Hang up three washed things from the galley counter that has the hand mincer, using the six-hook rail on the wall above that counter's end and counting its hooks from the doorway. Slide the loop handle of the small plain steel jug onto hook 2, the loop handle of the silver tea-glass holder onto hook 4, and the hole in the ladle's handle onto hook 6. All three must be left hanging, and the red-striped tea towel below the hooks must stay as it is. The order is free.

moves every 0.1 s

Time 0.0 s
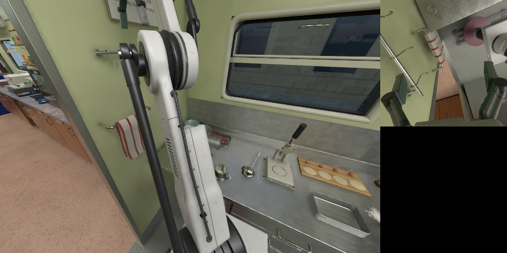C532 R451489395499600500575501434126e491512322 E438532

hold
B500500498
B501500492
B502500484
B503500475
B505500467
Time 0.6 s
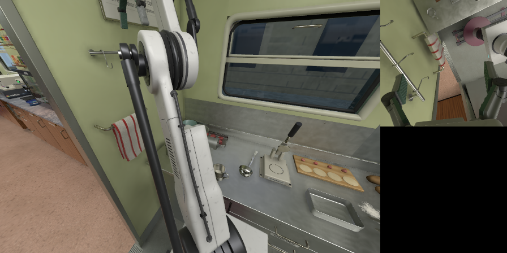C532 R451489395499600500575501434126e491512322 E438532

B506500460
B507501453
B507501445
B509501439
B510502434
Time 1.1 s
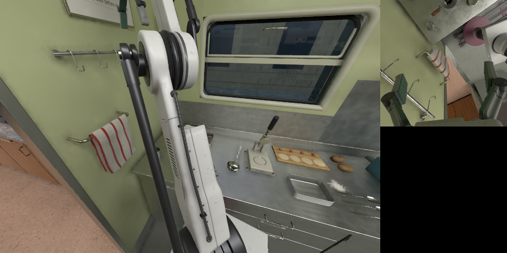C532 R451489395499600500575501434126e490512322 E438532

B511502429
B511503424
B511504421
B512505418
B512506416
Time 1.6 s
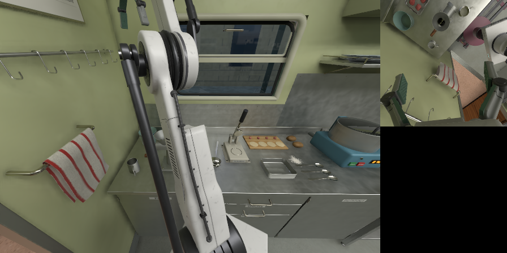C532 R451489395499600500575501434126e491512322 E438532

B512507415
B512507415
B511508416
B510509417
B509509419
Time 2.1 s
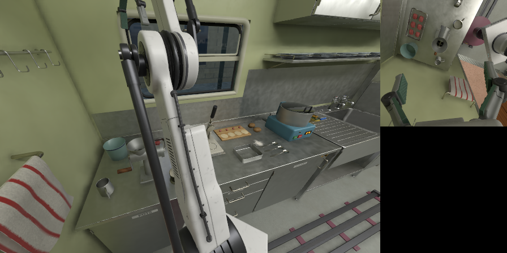C532 R451489395499600500575501434126e491512322 E438532

B509508421
B508508425
B506509430
B505508436
B504507441
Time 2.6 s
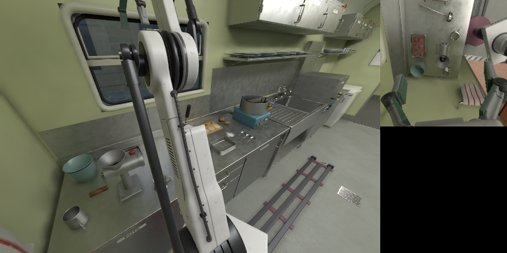C532 R451488395499600500575501434126e490512322 E438532

B503507447
B503506454
B503505462
B501504469
B500503477
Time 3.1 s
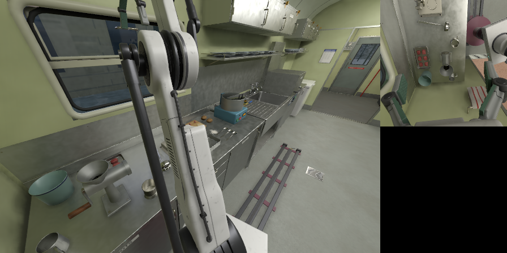C532 R451489395499600500575501434126e491512321 E438532

B501501485
hold
hold
hold
hold
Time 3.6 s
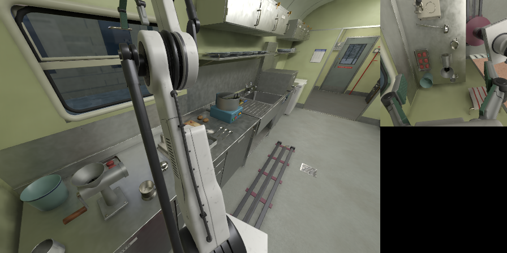C532 R451488395499600500575501434126e490512322 E438532

hold
hold
hold
hold
hold
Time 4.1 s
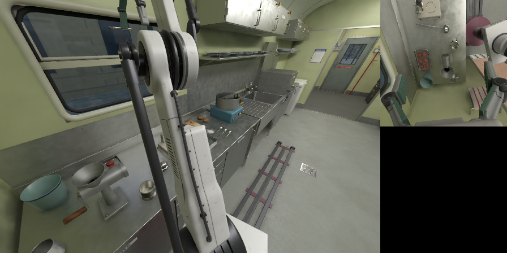C532 R451489395499600500575501434126e491512322 E438532

R500504500e500504500
R500511500e500511500
R500519500e511503480
R500521500e510508483
R500524500e522494459
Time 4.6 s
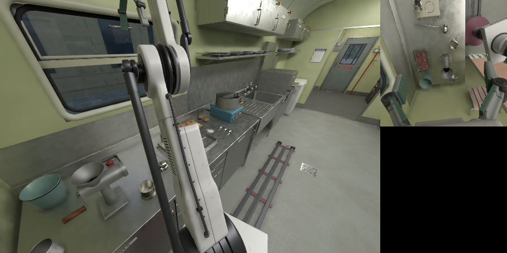C532 R451490396500600498575499434126e486519331 E438532

R503518495e534478437
R503516494e539471428
R500518499e538472429
R501518498e539471427
R502517496e539471428
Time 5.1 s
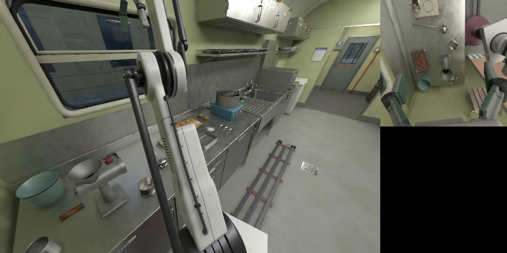C532 R451490396500600497575498434126e484520334 E438532

R501517498e538472430
R501517499e538472430
R502516497e539471428
R502516497e538472430
R501517498e538472430
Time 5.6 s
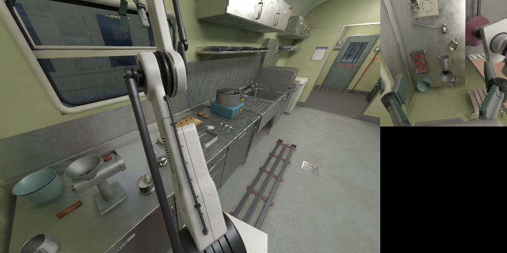C532 R451490396500600497575498434126e484520334 E438532

R501517497e537472430
R501517497e538472429
R501517498e538472430
R501516498e538472430
R502514498e534475436
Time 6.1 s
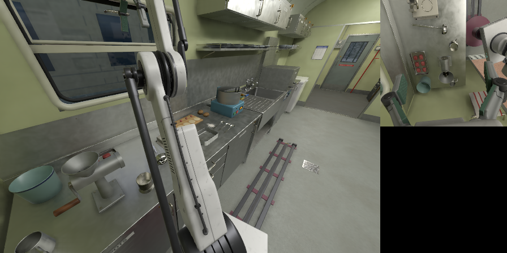C532 R451490396500600497575498434126e484520334 E438532

Re527483451
R501506497e525480453
Re524478454
Re523477456
Re522477458
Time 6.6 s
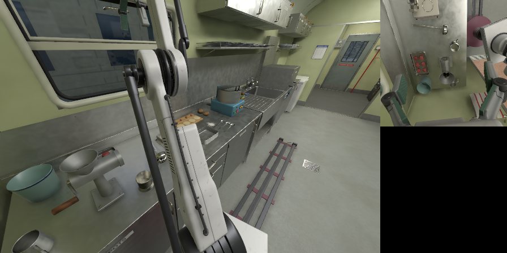C532 R451490395500600498575499434126e485519332 E438532

Re522477457
Re501501498
Re503501494
R500500500500500500500e506492488 E503500
E519498
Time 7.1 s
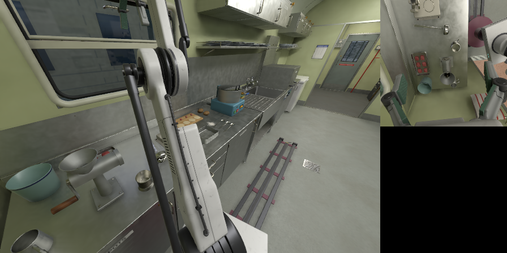C532 R452489395499600500575500434126e486518331 E438532

Re498499505 E547495
Re499501503 E581492
R500500500 E613490
E635488
E645487
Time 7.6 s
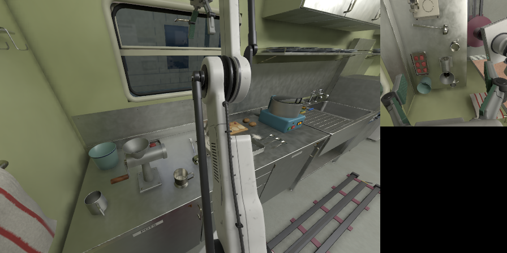C530 R526490401499600499542499409126e531520330 E462529

E640487
E623488
E593491
E557495
hold
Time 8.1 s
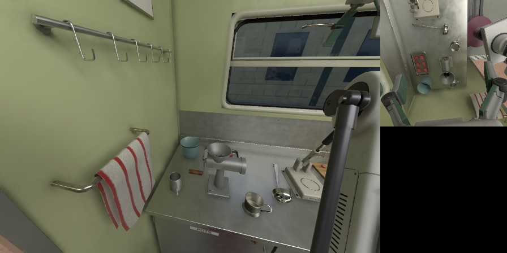C527 R622492356499600500482499402126e585521295 E497526

hold
hold
hold
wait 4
R500500501500499500500e499499500
R499499503e497498498
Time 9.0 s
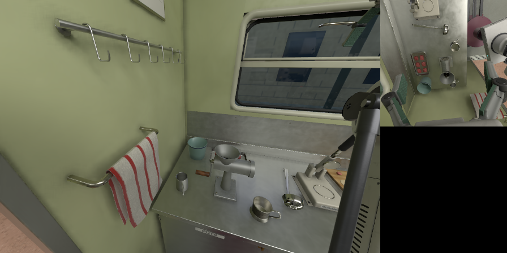C526 R627492352499600500479499402126e588522292 E499526

R499499504501497499500e494495495
R498499506501496498500e490492490
R498499507502495498500
R497499508502494498500
R497500509503493498500
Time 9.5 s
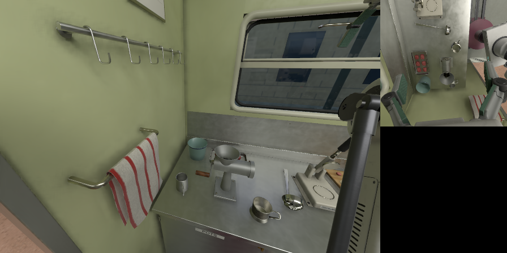C526 R626492355500600501484501401126e587522293 E499526

R496500510503492497500
R495501511503492496500
R493503512503491496500
R492505512503490496500e456460439
R491507512503489496500
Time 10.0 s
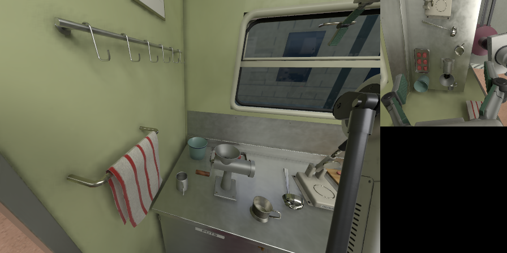C526 R624492359505600505497505400126e585521294 E499526

R490509510504488495500
R488513509504487494500
R486516508504486494500
R484519507504486494500
R483523506504485494500
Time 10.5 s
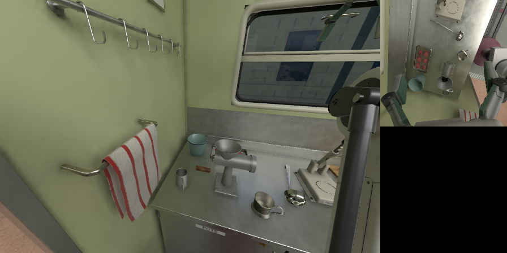C526 R619488363511599511516510402126e580519292 E499526

R482527503505485494500
R480532500505484493500
R478537497507484492500
R477543494508484491500
R475549489510484490500
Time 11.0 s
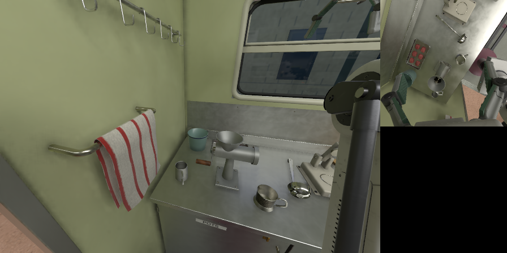C526 R612486365513598514537508407126e575517290 E499526

R473558484513483489500
R467574481514479487500
R458593476515474484500
R450611469517469482500
R442630462518464480500
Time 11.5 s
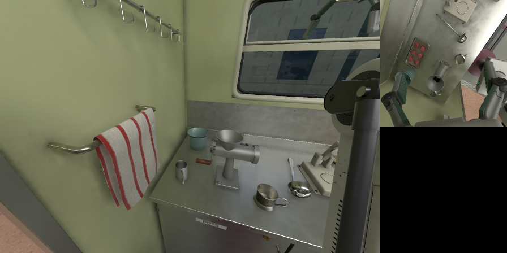C526 R611486365513598514538508408126e575517290 E499526

R434649456519459477500
R427668448520454475500
R422685441523451473500
R418695429529450471500
R413709418532447469500
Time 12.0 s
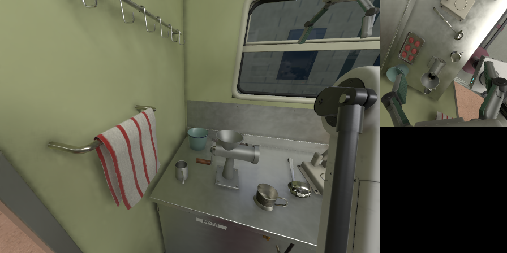C526 R610489366510599507543502410126e576519295 E499526

R409728414533443468500
R403743406534440466500
R398758397535437464500
R394772392536434463500
R390785386537431462500
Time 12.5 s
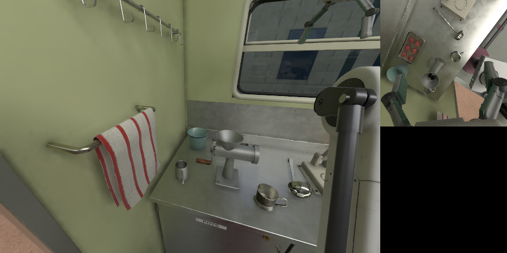C526 R610489366510599507543502410126e576519295 E499526

R387795379537429461500
R384805375538427460500
R382813371538426459500
R381818368538424458500
R379823366
R379825365539423458500
hold
R379826365
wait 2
R379825365
R379822367
R380814370
R381802376
R383786383
R385766391
R388741402
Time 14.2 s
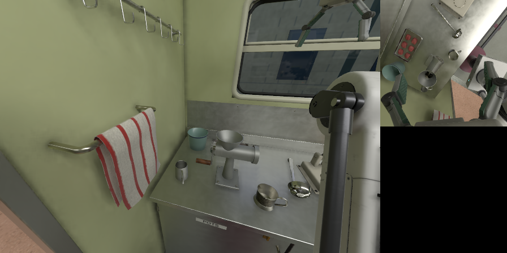C526 R608492366508600503547499411126e577522298 E499526

R393708408
R398675415
R500501502500500500500
hold
hold
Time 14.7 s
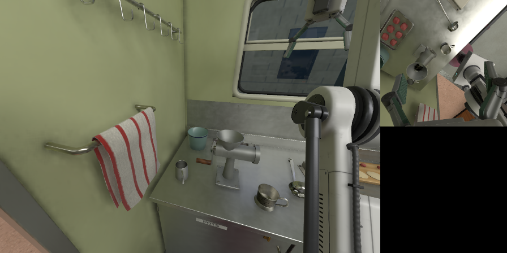C527 R605497368505600492557491418126e577526305 E499526

hold
hold
R499497495501500500496
R497490491
R492484486501499499492
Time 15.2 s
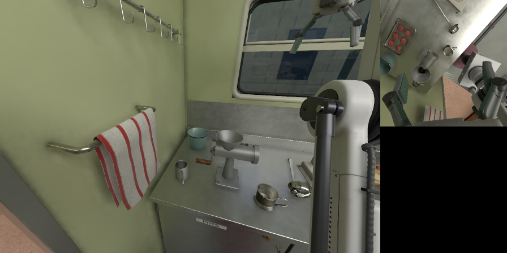C527 R606495367505600496553494416122e577524301 E499526

R486473470503498498500
R482469462504497498495e480469453
R482471463504497498500e476466442
R482474461504497498500e475467439
R482477462505497497495e477474443
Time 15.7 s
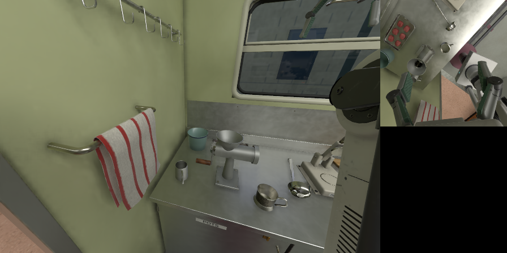C526 R600484354508600501556496417112e569512283 E499526

R482480461505496497500e477477441
R481479457505496497496e474473432
R480486455507495496500e471479423
R481493458508495495500
R481502461509494494495
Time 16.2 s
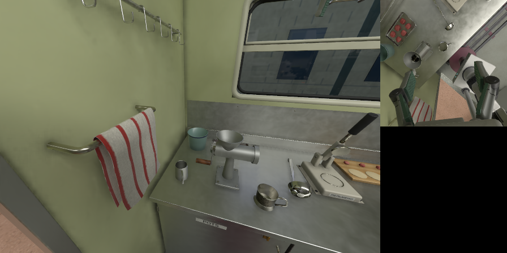C526 R592477337513599510561500421103e558503255 E499526

R483515466510494494500
R484526472510493494495
R486540479509493494500
R488551486509492494496
R490559494508493495500
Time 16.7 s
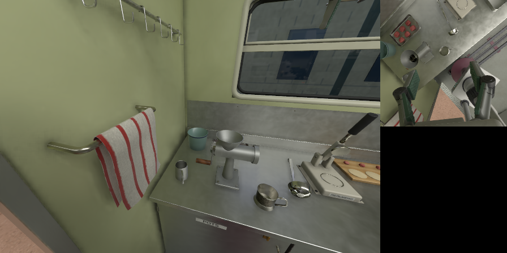C526 R586488326520595524568504427090e546503218 E499526

R492562498507493496495
R494562501505494496500
R495562503504495496495
R495562503504495497500
R495563503504495497495
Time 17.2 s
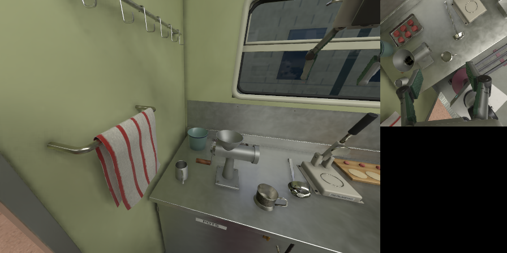C526 R583513326523591534575506434080e542511195 E499526

R494563503503495498500
R494563503503496498496
R495563503503496498500
R495562503503496498495
R494562502502496497500
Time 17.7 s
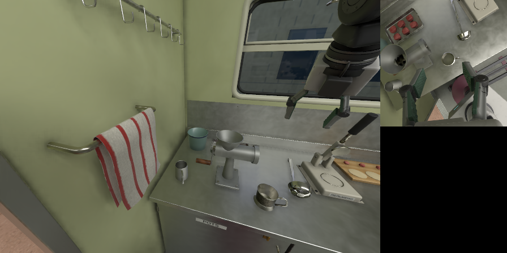C526 R581540327524589540579506439066e540517182 E499526

R494562503502496497495
R494563503502496498500
R494563502502495498495
R493563502502495498500
R493562502502495497496
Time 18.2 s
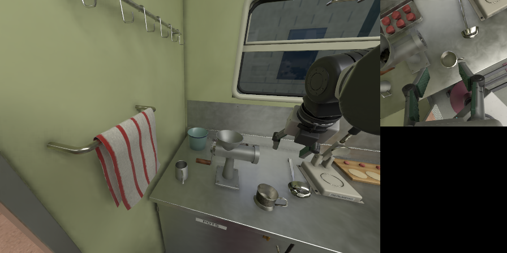C526 R578566328525586544583505444056e541522175 E499526

R492562502502495497500
R492562502502495497495
R491562501502495497500
R491562502502494497495
R490559503502494497500
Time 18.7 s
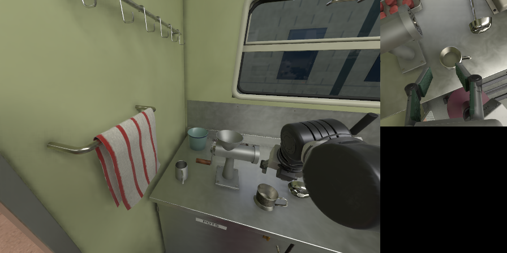C526 R575592329526584549587502450043e545523173 E499526

R490555504502493497495
R491545504501494497500
R493533503501495498500
R495520502
hold
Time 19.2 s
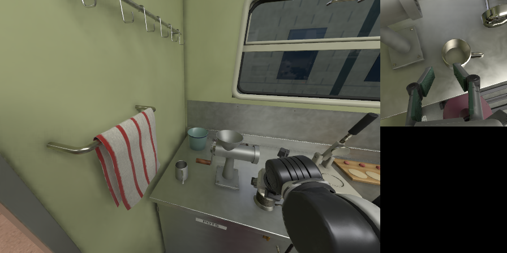C526 R572609331525581552590500457038e548519178 E499526

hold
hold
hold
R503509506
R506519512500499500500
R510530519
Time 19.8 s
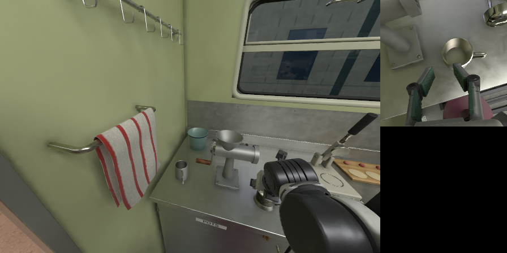C526 R572612332524581553591500458038e548517182 E499526

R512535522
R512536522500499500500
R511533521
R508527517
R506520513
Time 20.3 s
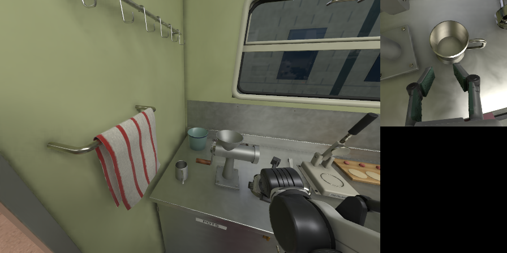C526 R577626341524581553591500459038e548506208 E499526

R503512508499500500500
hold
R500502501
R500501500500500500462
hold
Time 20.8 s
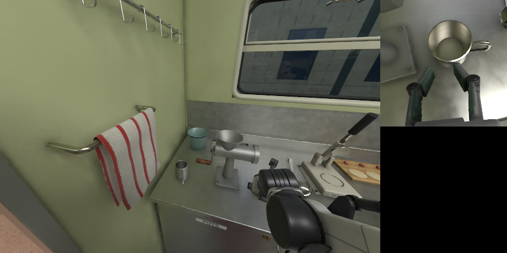C526 R578629343524582553591500459036e549504215 E499526

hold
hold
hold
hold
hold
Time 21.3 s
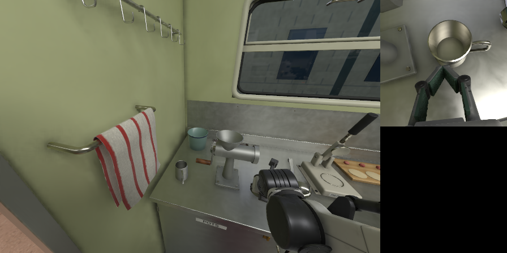C526 R578629343524582553591500459000e549504215 E499526

hold
R498492495
R496485491500500500510
R494476487500499500509
R494472489500497500523
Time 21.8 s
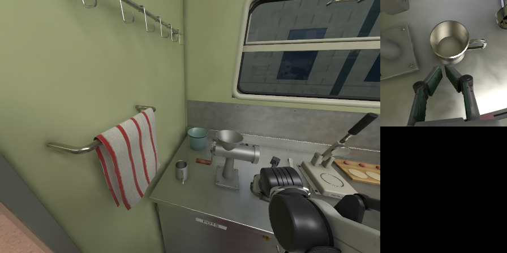C526 R576624340523582553591500459008e548506207 E499526

R497473500500493500500
R500477511500489500525
R503487522500488500500
R505496526500489500504
R506508525501492500500
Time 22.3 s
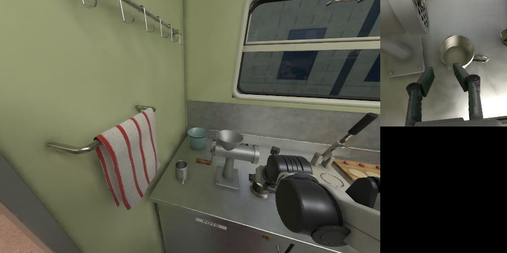C526 R577618346516582555596500473038e546507203 E499526

R506517523
R505522519
R504523517
R503520514
R503516511
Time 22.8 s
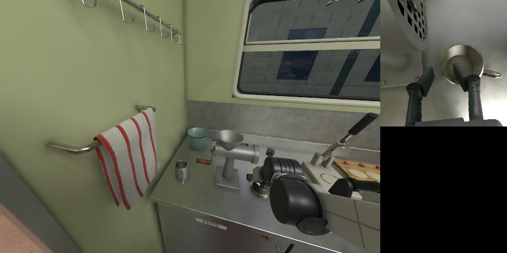C526 R579626353514581556597500475038e549503221 E499526

R502513509
R502510507
hold
R500503502
R500501500
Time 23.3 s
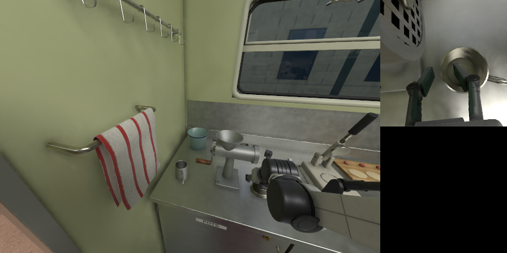C526 R579629356514581556597500475038e550502229 E499526

R500500500499500500462
hold
R500500500
hold
hold
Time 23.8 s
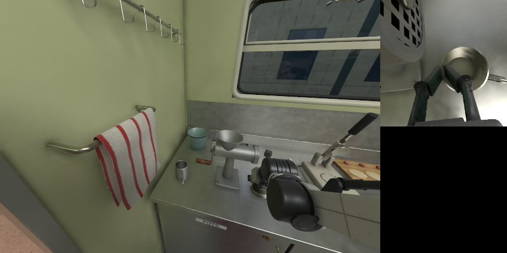C526 R579629356514582556597500475003e550502229 E499526

hold
hold
hold
R498491494
R496481487
R494468477
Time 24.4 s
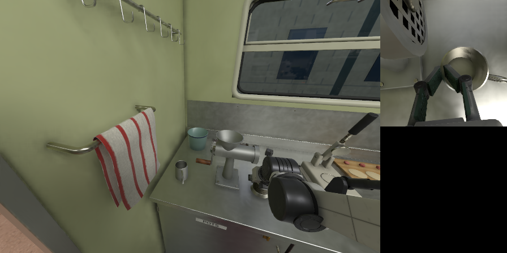C526 R578626353514582555597500475003e549502224 E499526

R493460471501499498500
R493456466501496495500
R494456463501493490500
R498462464500488485500
R501468467500485480500
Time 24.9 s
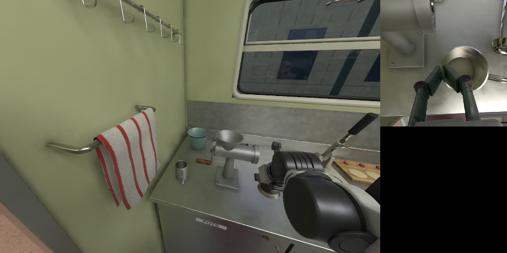C526 R576609340518580557598489484003e543512191 E499526

R503474470500483477500
R503477473499482476500
R500476477499481476500
R497472482498479478500
R489462491498477480500
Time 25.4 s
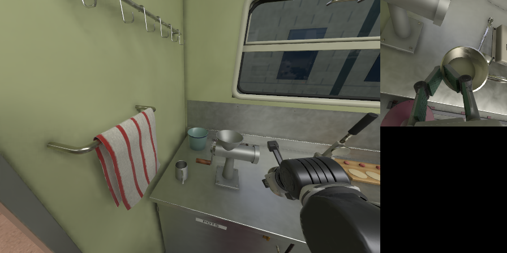C526 R576598330527574562590458510003e543527168 E499526

R481453499498476484500
R473445509498476489500
R467440515498476493500
R463439520498478498500
R461439522499480501500
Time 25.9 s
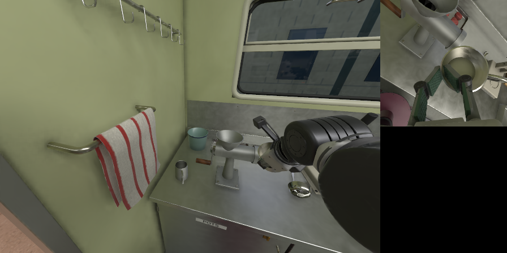C526 R564575334515573566576448540003e548530164 E499526

R460439523500481503500
R459439523500481504500
R458439521501482505500
R457439520501482505500
R457438518502482505500
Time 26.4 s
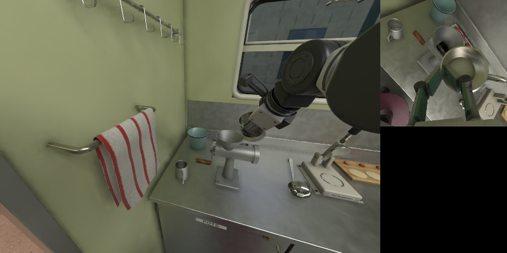C526 R547550342494574567565452558003e553523173 E499526

R457438517502482505500
R458438516502482505500
R457438514503482505500
R457437514503481504500
R457437515504480502500
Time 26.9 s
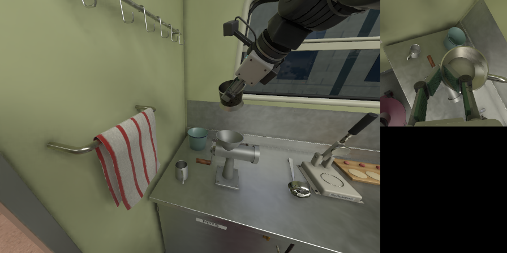C526 R530524348473571565551453572003e556515185 E499526

R457438518504478500500
R457440520504477497500
R457444523504475495500
R458450525504474492500
R460458527504473490500
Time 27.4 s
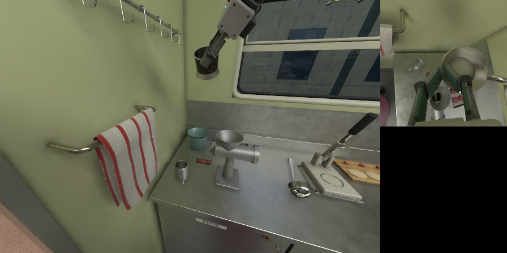C526 R512501357457571556520447583003e557507205 E499526

R463467529504473488500
R465475530504473488500
R468481529504474487500
R471487526503476489500
R475491521503480490500
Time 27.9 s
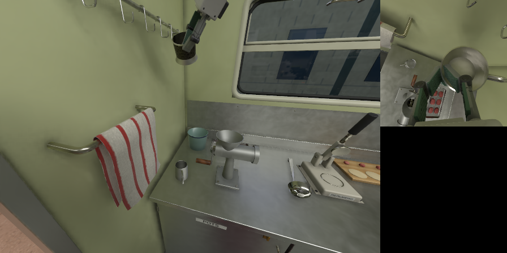C526 R499492368452577542480444580003e554502232 E499526

R482495516502485493500
R488497510502490496500
R494498505501494498500
hold
hold
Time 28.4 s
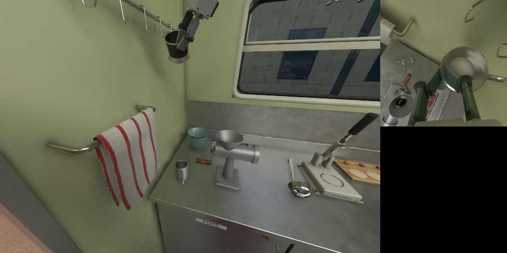C526 R495491372451579537467444576003e551501243 E499526

hold
R492499503501500500500
R483498507502499499500
R477498509
R475499509
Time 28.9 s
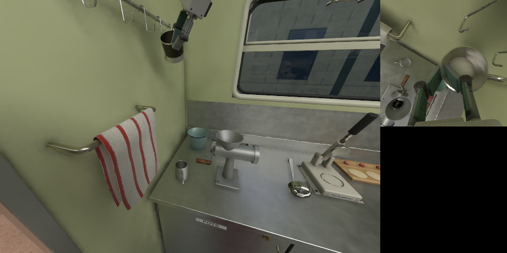C526 R490490374452579538466443575003e551502245 E499526

R477499507
R478500506
R481503507503499500500
R486507508505499500500
R492512508508500500500
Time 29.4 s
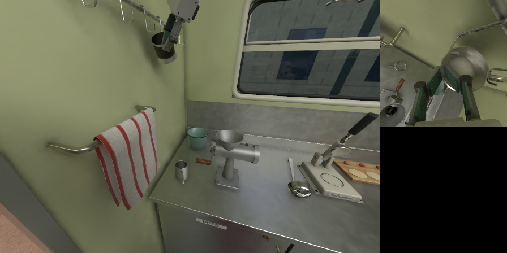C526 R482492377452578540465441573003e549502249 E499526

R496515509510500499500
R499517508512500499500
R500517508512500499500
R501516507511500499500
R501513506509500499500
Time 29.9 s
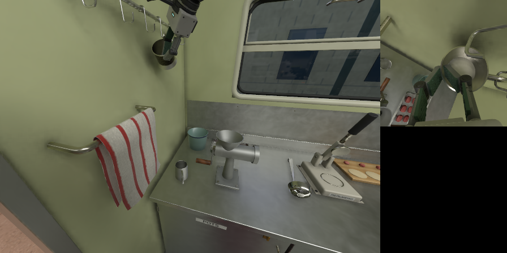C526 R481498381453571552464431563003e552501240 E499526

R500511505507500499500
R500508504505500499500
hold
hold
R500501501
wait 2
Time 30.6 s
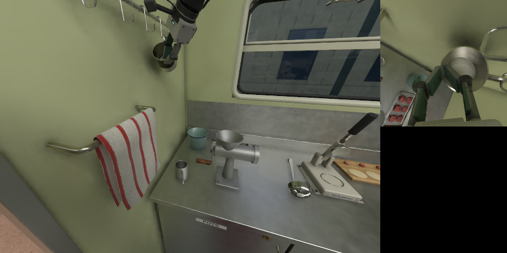C526 R481501382453569556464428559003e553501236 E499526

R500500500500500500516
hold
hold
hold
hold
hold
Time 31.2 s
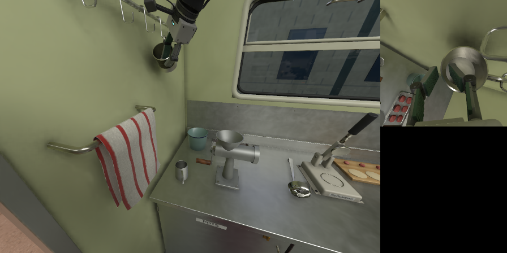C526 R481501382453569556464428559022e553501236 E499526

R500500500500500500516
hold
hold
hold
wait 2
R503497497
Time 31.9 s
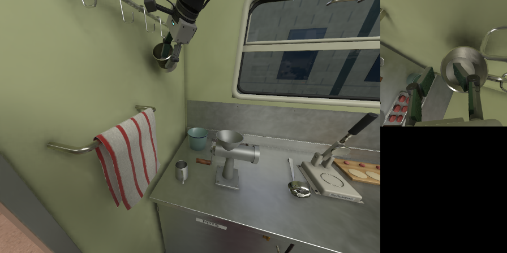C526 R481501382453569556464428559038e553501236 E499526

R507490492
R513482485
R518474478
R524471475
R531472473
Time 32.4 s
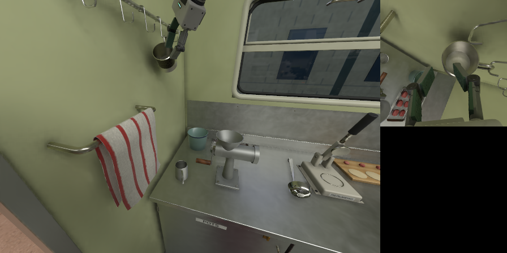C526 R488492375453569556464428559038e554502233 E499526

R537478476
R543485478
R540491483
R532496488
R521499493
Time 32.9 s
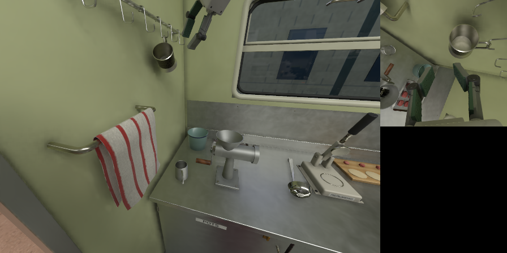C526 R503487367453569556464428559038e555502225 E499526

hold
hold
hold
hold
R500498500
R500492500e500493500
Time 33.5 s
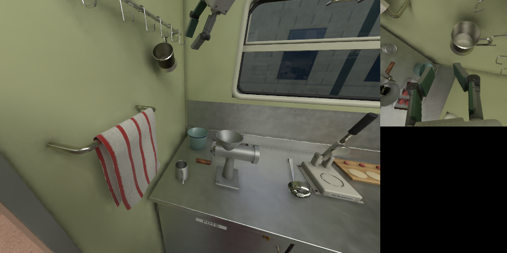C526 R505487366453569556464428559038e555502223 E499526

R500484500e500484500
R500475500e500476501
R500468500e500472503
R500467500e499472503
R500470500e500473502
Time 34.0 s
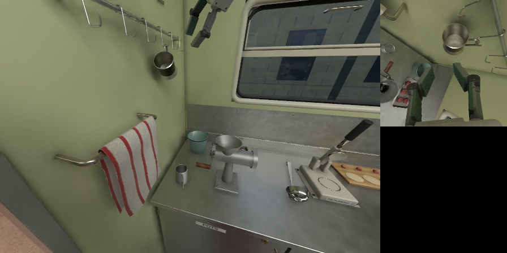C526 R505486367453569556464428559038e555502224 E499526

R500474500e500474500
R500475500e500474499
R500474500e500473499
R500473500e500473499
R500476500e501473498
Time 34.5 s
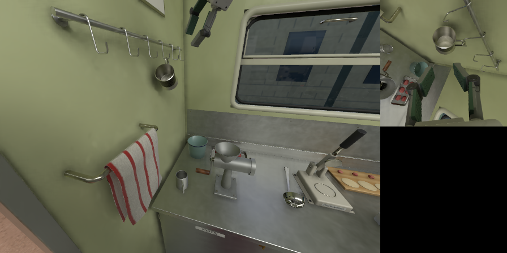C526 R505485367453569556464428559038e555502225 E499526

R500483500e501476495
hold
hold
hold
hold
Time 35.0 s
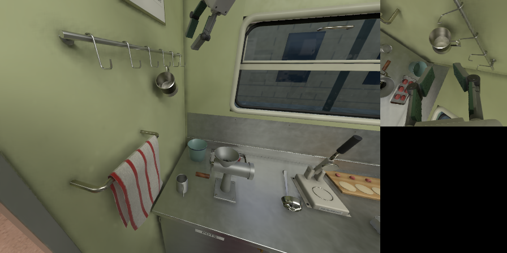C526 R505488366453569556464428559038e556502223 E499526

R499510503
R499523505500498499500
R498542508501497499500
R497557508501496498500
R497569506501495498500
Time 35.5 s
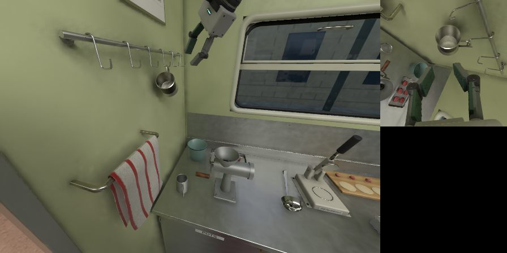C526 R504502369452569555461428557038e556503220 E499526

R498575503501495498500
R499578499501494498500
R500579495501494497500
R500580493501494496500
R500580493502494495500
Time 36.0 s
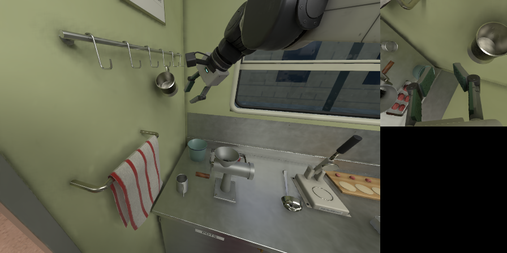C526 R503534368450569552454428551038e558505211 E499526

R499580493502493493500
R499580493503492492500
R498580495503491489500
R498580496504489487500
R497579497505488484500
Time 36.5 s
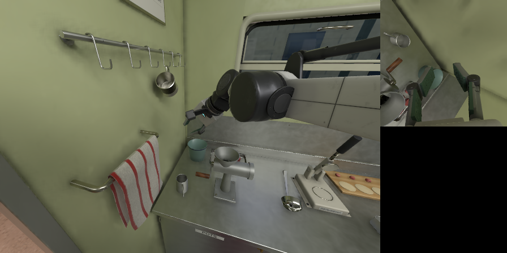C526 R503567366453573550439432541038e558505210 E499526

R497580500506487482500
R497580503507485479500
R496580505507484476500
R496579506508482473500
R496579505509481471500
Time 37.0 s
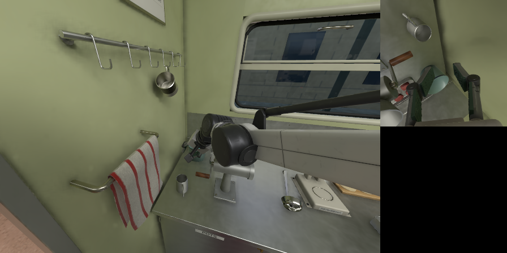C526 R501600368466580550414453518038e557502224 E499526

R498578502510480469500
R499577500510480469500
R501568496510481471500
R502557494509483474500
R503540494506487480500
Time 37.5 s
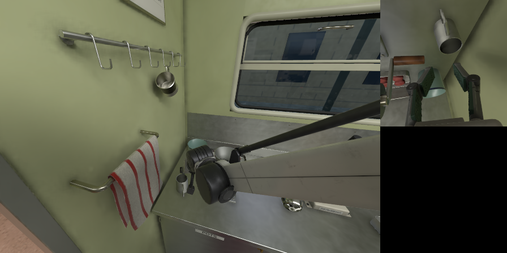C526 R501629367485582555401491488038e550502245 E499526

R502526495504491486500
R501514497
hold
hold
hold
hold
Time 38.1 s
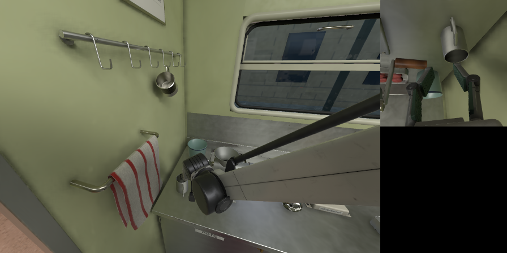C526 R501634366490582557402500482038e546502251 E499526

R499509507
R498519514
R497529522
R496533525
R496533525
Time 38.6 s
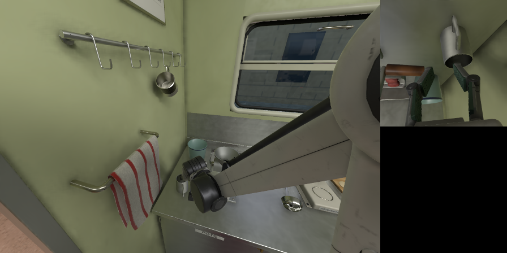C526 R500643373489582557402500482038e541505263 E499526

R496532523
R497527519
R498520514
R499512508
hold
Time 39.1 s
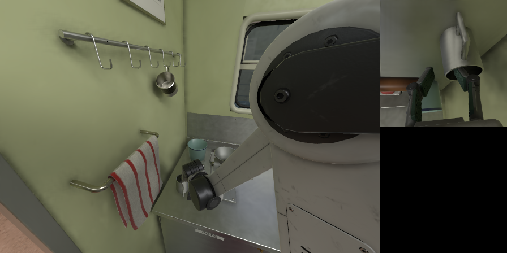C526 R499653379490582557402500482038e535510277 E499526

hold
R500500500500501500462
hold
hold
hold
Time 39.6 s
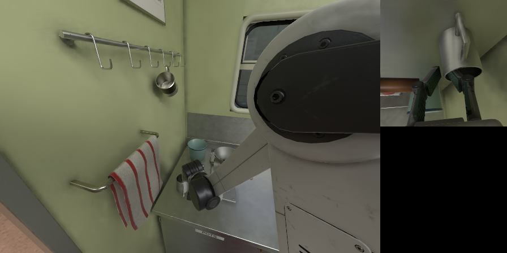C526 R499653380490582557401500483006e535510278 E499526

hold
hold
hold
hold
R500488499
R500475498
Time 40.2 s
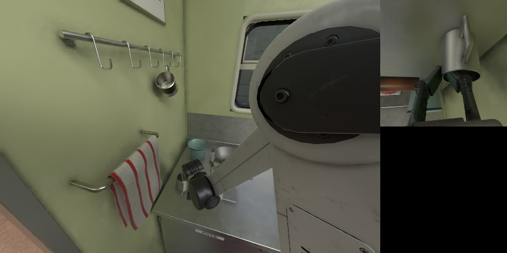C526 R499651379490582557401500483003e535510277 E499526

R501459498499500501500
R502449498498502502500
R504441500494506505500
R506437500491511508500
R509437500487515510500
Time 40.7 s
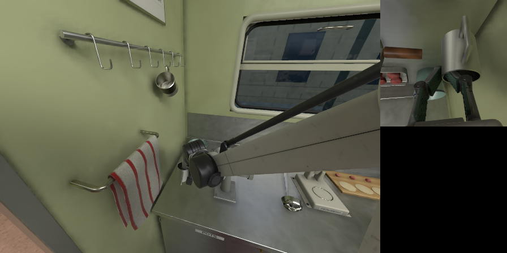C526 R500629379489586551401493491003e544503259 E499526

R511438499484518512500
R512436495482519513500
R513433490481520514500
R513430484482520514500
R513429479482519513500
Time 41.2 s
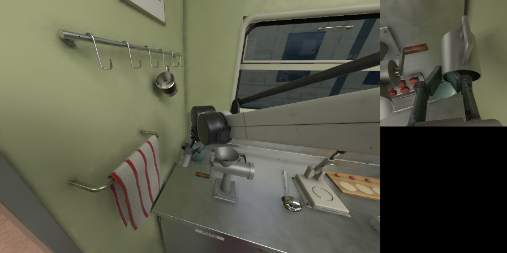C526 R505602376484594531405477521003e551501244 E499526

R511429476483518512500
R509428474483516510500
R505428474484515509500
R502427475485514507500
R498427476486513505500
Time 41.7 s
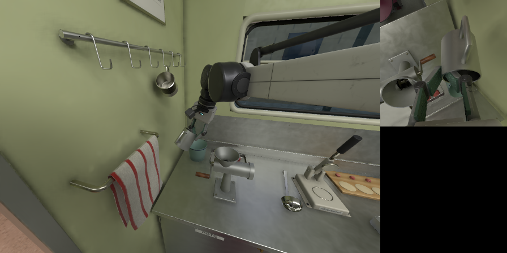C526 R508572365477596514416473547003e554501233 E499526

R495427477487512503500
R491427478488511501500
R489427479489510499500
R485428480490510497500
R483428481491509495500
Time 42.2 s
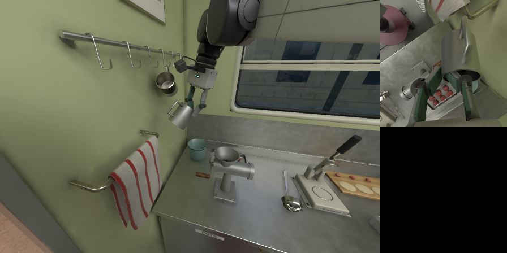C526 R504542356479598502425482564003e554501233 E499526

R480429482492509492500
R477430483494508491500
R476435483496508490500
R478442483497507490500
R483455486499506491500
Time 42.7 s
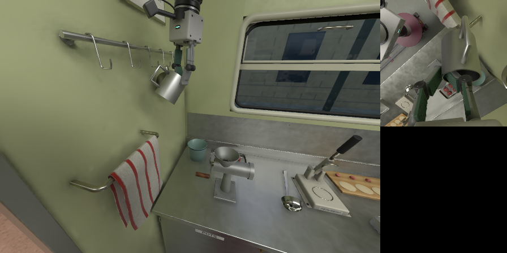C526 R496514349492600497431497573003e550501244 E499526

R488468490499504493500
R493483495
R496492498
hold
hold
hold
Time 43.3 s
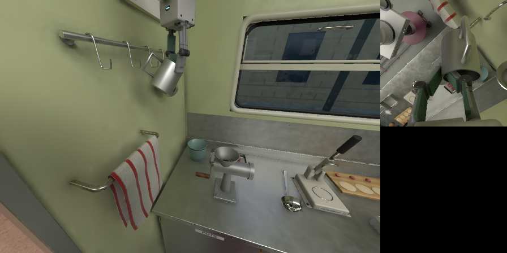C526 R493508347496600496433500574003e547502249 E499526

R495501502500497501500
R491501503500494501500
R484502505499491501500
R480502506499490501500
R478501507499492501500
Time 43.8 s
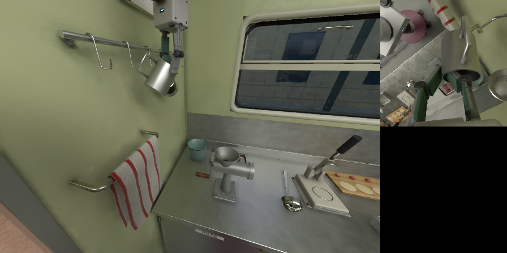C526 R488509348496600495426500568003e545502252 E499526

R478501506499495501500
R479500506
R480501505499499501500
R483504504497499503500
R487508502494500506500
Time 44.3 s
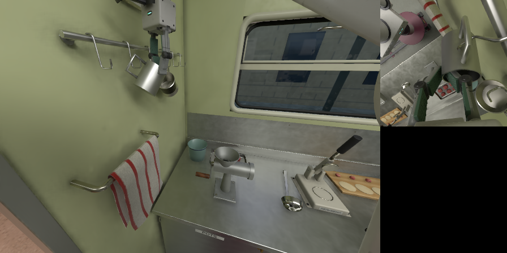C526 R480510350494600492424501565003e541504258 E499526

R491513500492500510500
R493515498490500512500
R495517497489500513500
R496517497489500513500
R496515498490500512500
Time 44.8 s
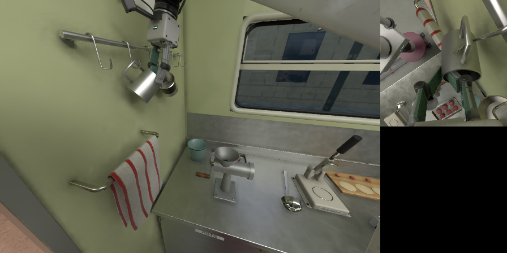C526 R477516350478595478424497565003e543503258 E499526

R497511497492500509500
R497507498494500506500
R498505499496500504500
hold
R500502500
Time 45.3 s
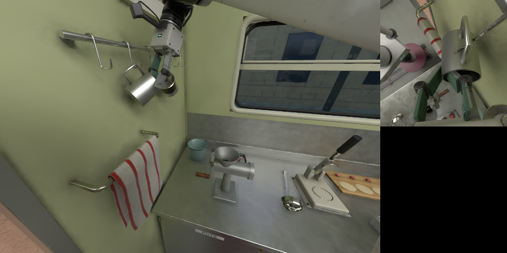C526 R477519349471591472424496565003e544503257 E499526

hold
hold
R500501500500500500516
hold
hold
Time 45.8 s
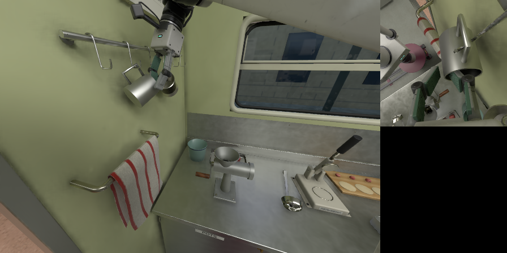C526 R477519349471591472424496565021e544503257 E499526

hold
hold
hold
R500500500500500500516
hold
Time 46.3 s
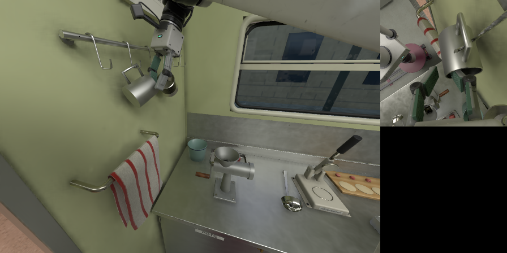C526 R477519349471591472424496565025e544503257 E499526

hold
hold
hold
hold
hold
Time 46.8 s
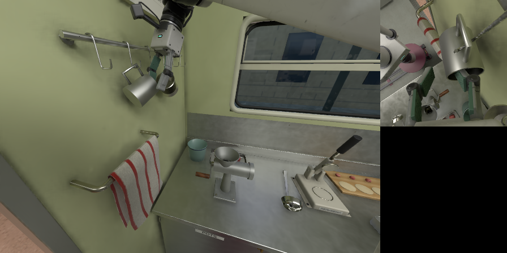C526 R477519349471591472424496565038e544503257 E499526

hold
R503490503
R507480506
R511467511
R515461514500501499500
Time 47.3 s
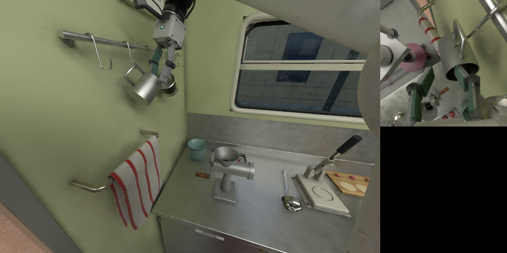C526 R479512351471591472424496565038e543504260 E499526

R524467518500506498500
R535482521501513497503
R547506522502521496500
R556527521502527495505
R561543517502530494500
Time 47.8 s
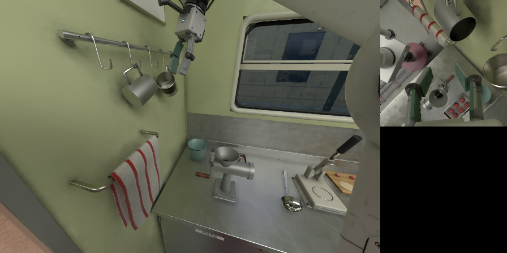C526 R495511360469593480442498582044e545504263 E499526

R563551512502531494500
R563555508503531495500
R561556505503531495500
R560558506502531496500
R559558508501531497503
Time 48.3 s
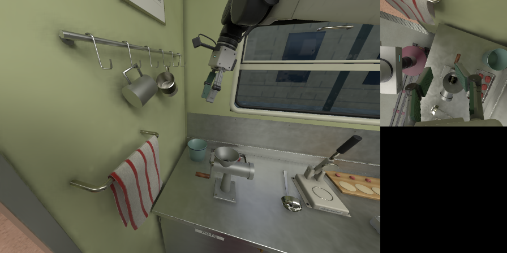C526 R521534363470595497483498599044e552501243 E499526

R558558511500531499500
R558558513499531500503
R558557516499531501500
R559556519499531503500
R560553521498531504500
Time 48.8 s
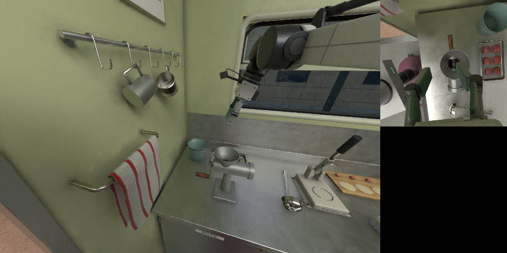C526 R545558369468594509527500596048e552501236 E499526

R561551523498531505500
R562550522498531506500
R563550520498530507500
R565549515498530507500
R566549511498530507500
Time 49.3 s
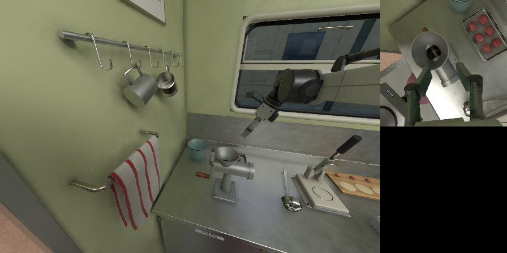C526 R571578377465591521565508576048e554501243 E499526

R566549506499531507500
R567549501499531508500
R567549496499531508500
R567549493499530508500
R566549491500530508500
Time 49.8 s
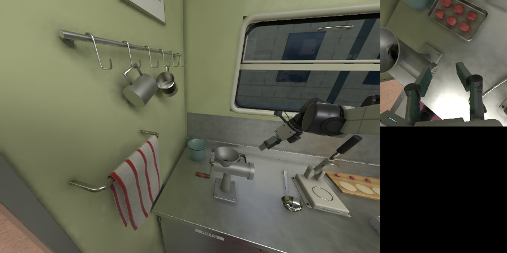C526 R598599377466587535589518541048e559502251 E499526

R565550491500531508500
R564552494502531507500
R563554496503532506500
R562555499504532505500
R561556501505532504500
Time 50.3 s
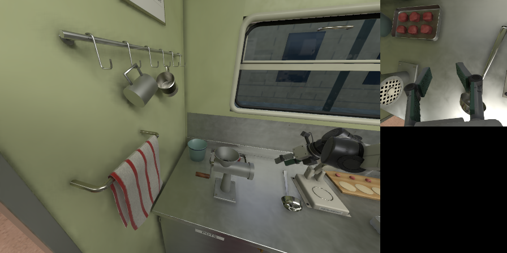C526 R624621375476582551596528500048e570505261 E499526

R561558504507532502500
R559558505508533501500
R554554505509531501500
R547547504509528501500
R536536503508521500500
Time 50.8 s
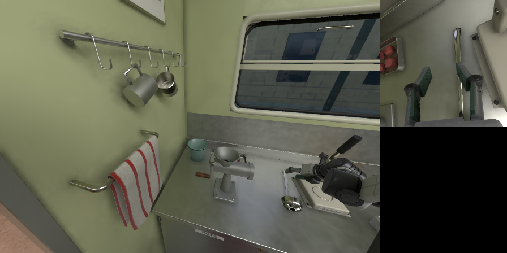C526 R647643377500575567587533463048e586512273 E499526

R525524501506515500500
R513513500503509499500
hold
R502502500
hold
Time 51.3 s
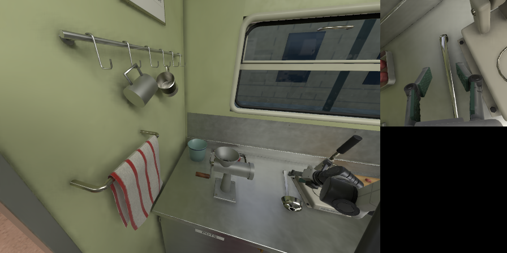C526 R652648377508572569583534456048e591516277 E499526

hold
hold
R501508507500500500494
R503517515500500500489
R505526524
R506530528500501500496
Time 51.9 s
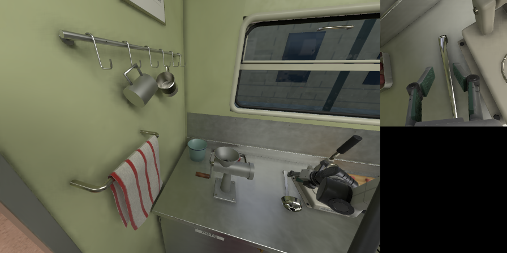C526 R653652381508572569583534456037e594519282 E499526

R505529528
R504528526
R503523521
R502517516
R502510509
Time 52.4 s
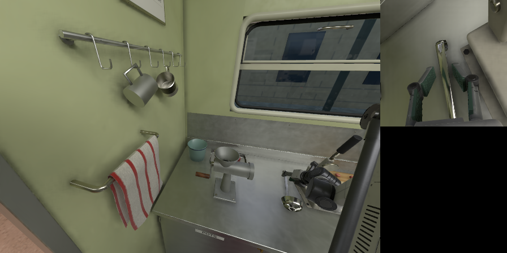C526 R654663391508572569583534455034e600527292 E499526

hold
hold
R500500500500500500466
hold
hold
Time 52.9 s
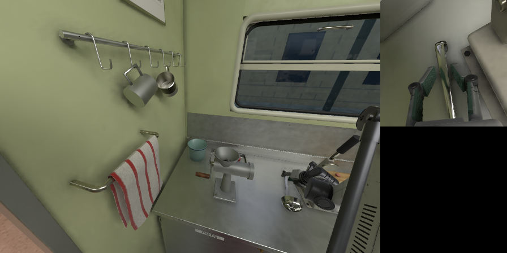C526 R655664392508572569583534455025e601528293 E499526

hold
hold
R500501500
hold
hold
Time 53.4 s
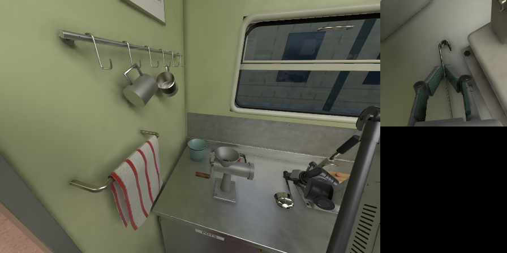C526 R655664392508572569582534455004e601528294 E499526

hold
hold
R499492499503498498500
R499483497507497496500
R498469494512495492500
R497460492515493490500
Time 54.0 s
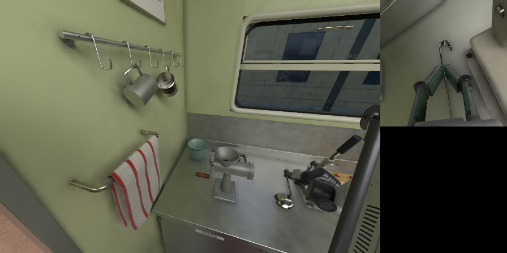C526 R654660392509567574585533459004e600527291 E499526

R495451490518492487500
R494446488520491486500
R493443486522491486500
R493441484522491486500
R491439483522491486500
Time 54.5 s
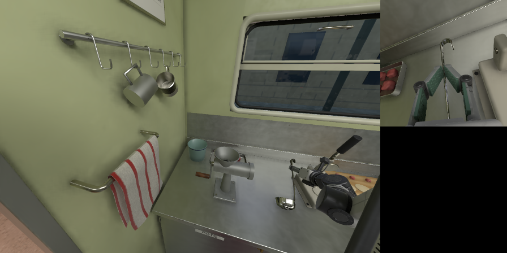C526 R652638387509543590595524478004e595519281 E499526

R491438481522491486500
R489437479522490486500
R489438478521491486500
R489441479520491487500
R490447480518493489500
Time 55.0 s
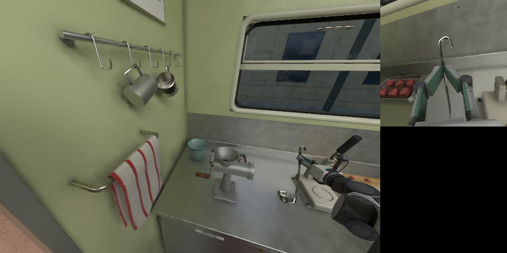C526 R648613378503514599600508496004e590513270 E499526

R492458485514494492500
R494470489510496494500
R496483494
R498493497503498498500
R500498499
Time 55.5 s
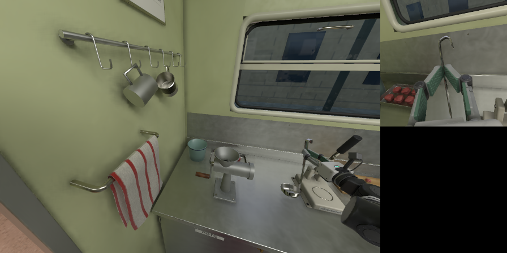C526 R645601374498500600600500502004e587510266 E499526

hold
hold
hold
R496496509500498500500
R491492519500495500500
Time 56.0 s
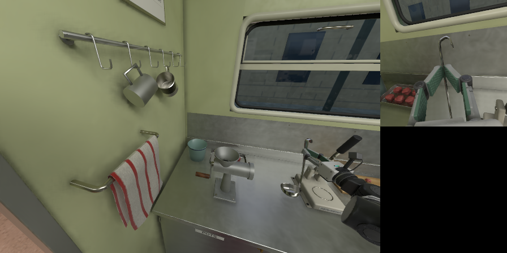C526 R645600375496500600600499504004e588511266 E499526

R483486534501491500500
R476481545502487500500
R469476553503484499500
R463473556503483499500
R459471556504482499500
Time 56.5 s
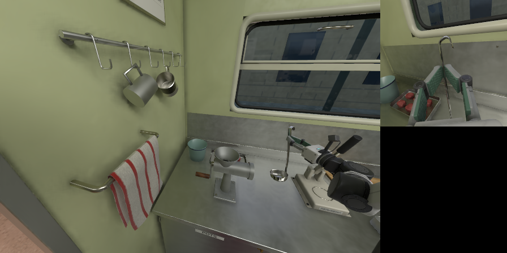C526 R634592394477497597597498523004e586511271 E499526

R456469555504482499500
R453468553504483499500
R451467550504483499500
R449466547504483500500
R448466544504483500500
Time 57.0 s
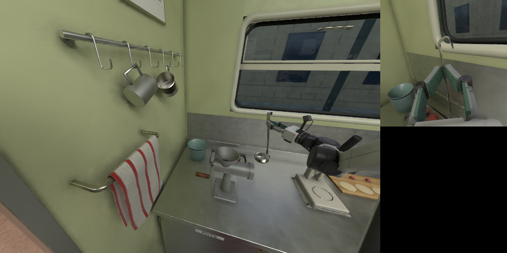C526 R614579416454493588589495546004e583513278 E499526

R446465541505483500500
R443465538505484500500
R442464535505484500500
R440464533504484500500
R439463529504484500500
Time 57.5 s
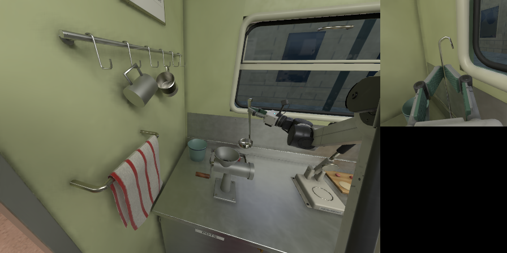C526 R590564431435488575576491565004e578515285 E499526

R438462526504484501500
R437462523505484501500
R437462521505485501500
R436462517505485501500
R435461514505485501500
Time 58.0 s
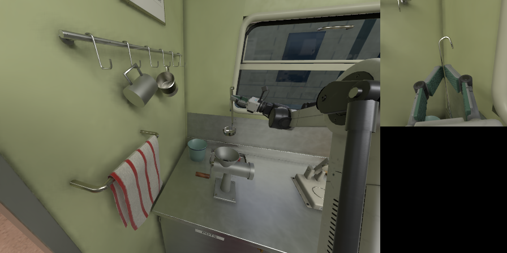C526 R564548440420483558560487579004e573517292 E499526

R435461510505485501500
R435460508505485501500
R435460505505485502500
R434460502505485502500
R434461499505485502500
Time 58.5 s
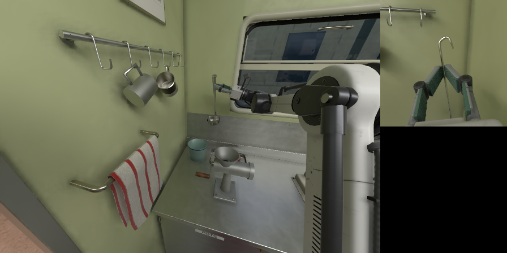C526 R537532443410479538542482589004e566519297 E499526

R435460496505485502500
R437461493504486502500
R442464492504487502500
R453471491503490502500
R466479493503492502500
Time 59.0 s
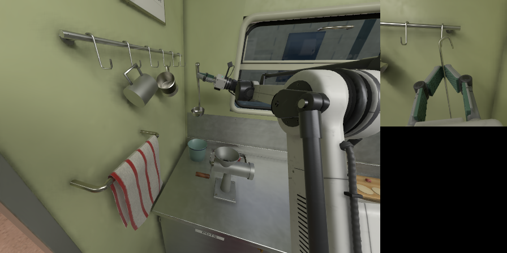C526 R513518440405475520526478594004e560521301 E499526

R478486494502495501500
R486490496501496501500
hold
hold
hold
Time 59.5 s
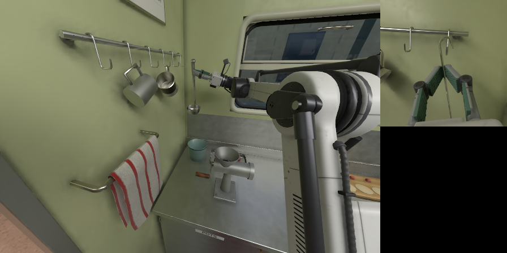C526 R508514439405474515522477595004e558521302 E499526

hold
R491500502
R483501504500499499500
R477501506
R477501507499499499500
R478500506
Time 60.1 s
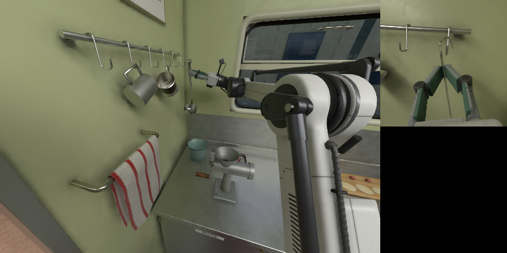C526 R502515441404475514520477595004e556522304 E499526

R478500505
R480502505
R483504505
R489507504
R493509502
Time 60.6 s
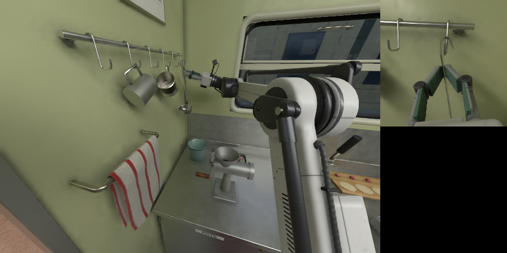C526 R495516443404475514520477595004e553524306 E499526

R498511500
R500511500
R500511500
R500510500
R500507500
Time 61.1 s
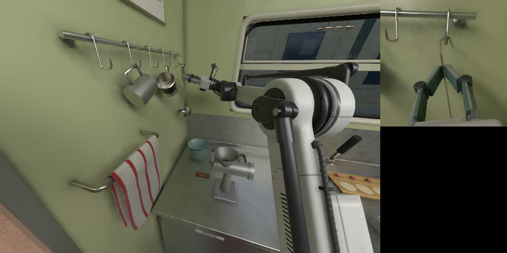C526 R494520443404475514520478595004e553524306 E499526

R500504500
hold
hold
hold
R500501500500500500539
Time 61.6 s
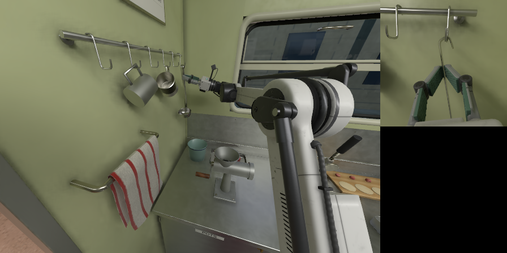C526 R494521443404475514520477595004e553524307 E499526

hold
hold
hold
hold
hold
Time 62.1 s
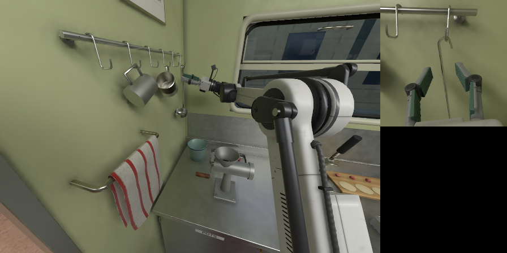C526 R494521443404475514520477595045e553524307 E499526

R502500500
R510502499
R520505497
R531508495
R539509493
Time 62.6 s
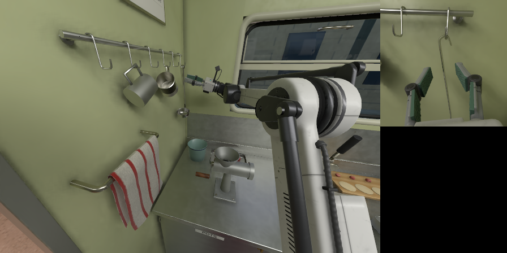C526 R501523442404474514520477595045e555524306 E499526

R545509492
R549507491
R549505489
R546503488
R537502490
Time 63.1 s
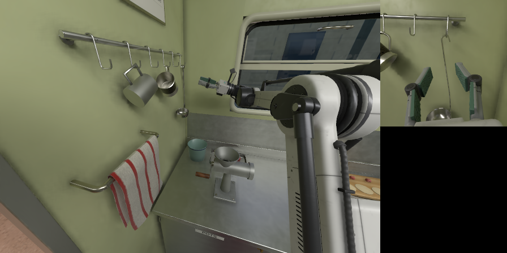C526 R520526438404475515521477595045e561523304 E499526

R526501493
R514500496
hold
hold
hold
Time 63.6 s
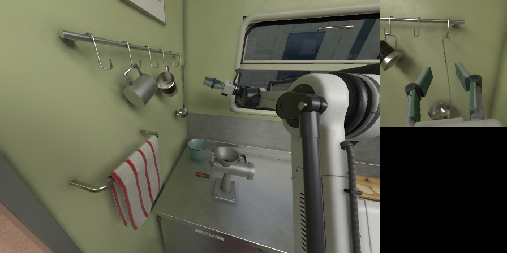C526 R525526436404475514520477595045e563522303 E499526

hold
hold
hold
hold
hold
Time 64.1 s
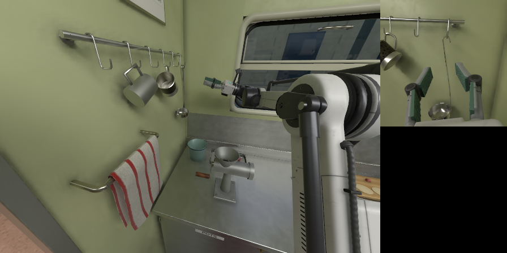C526 R525526436404475514520477595045e563522303 E499526

hold
hold
hold
hold
hold
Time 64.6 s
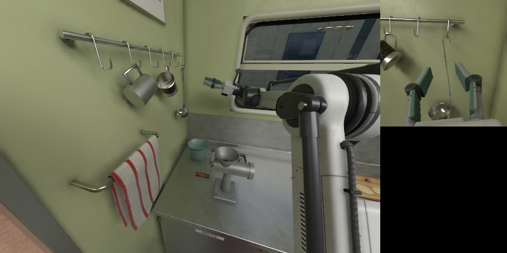C526 R525526436404475514520477595045e563522303 E499526

done
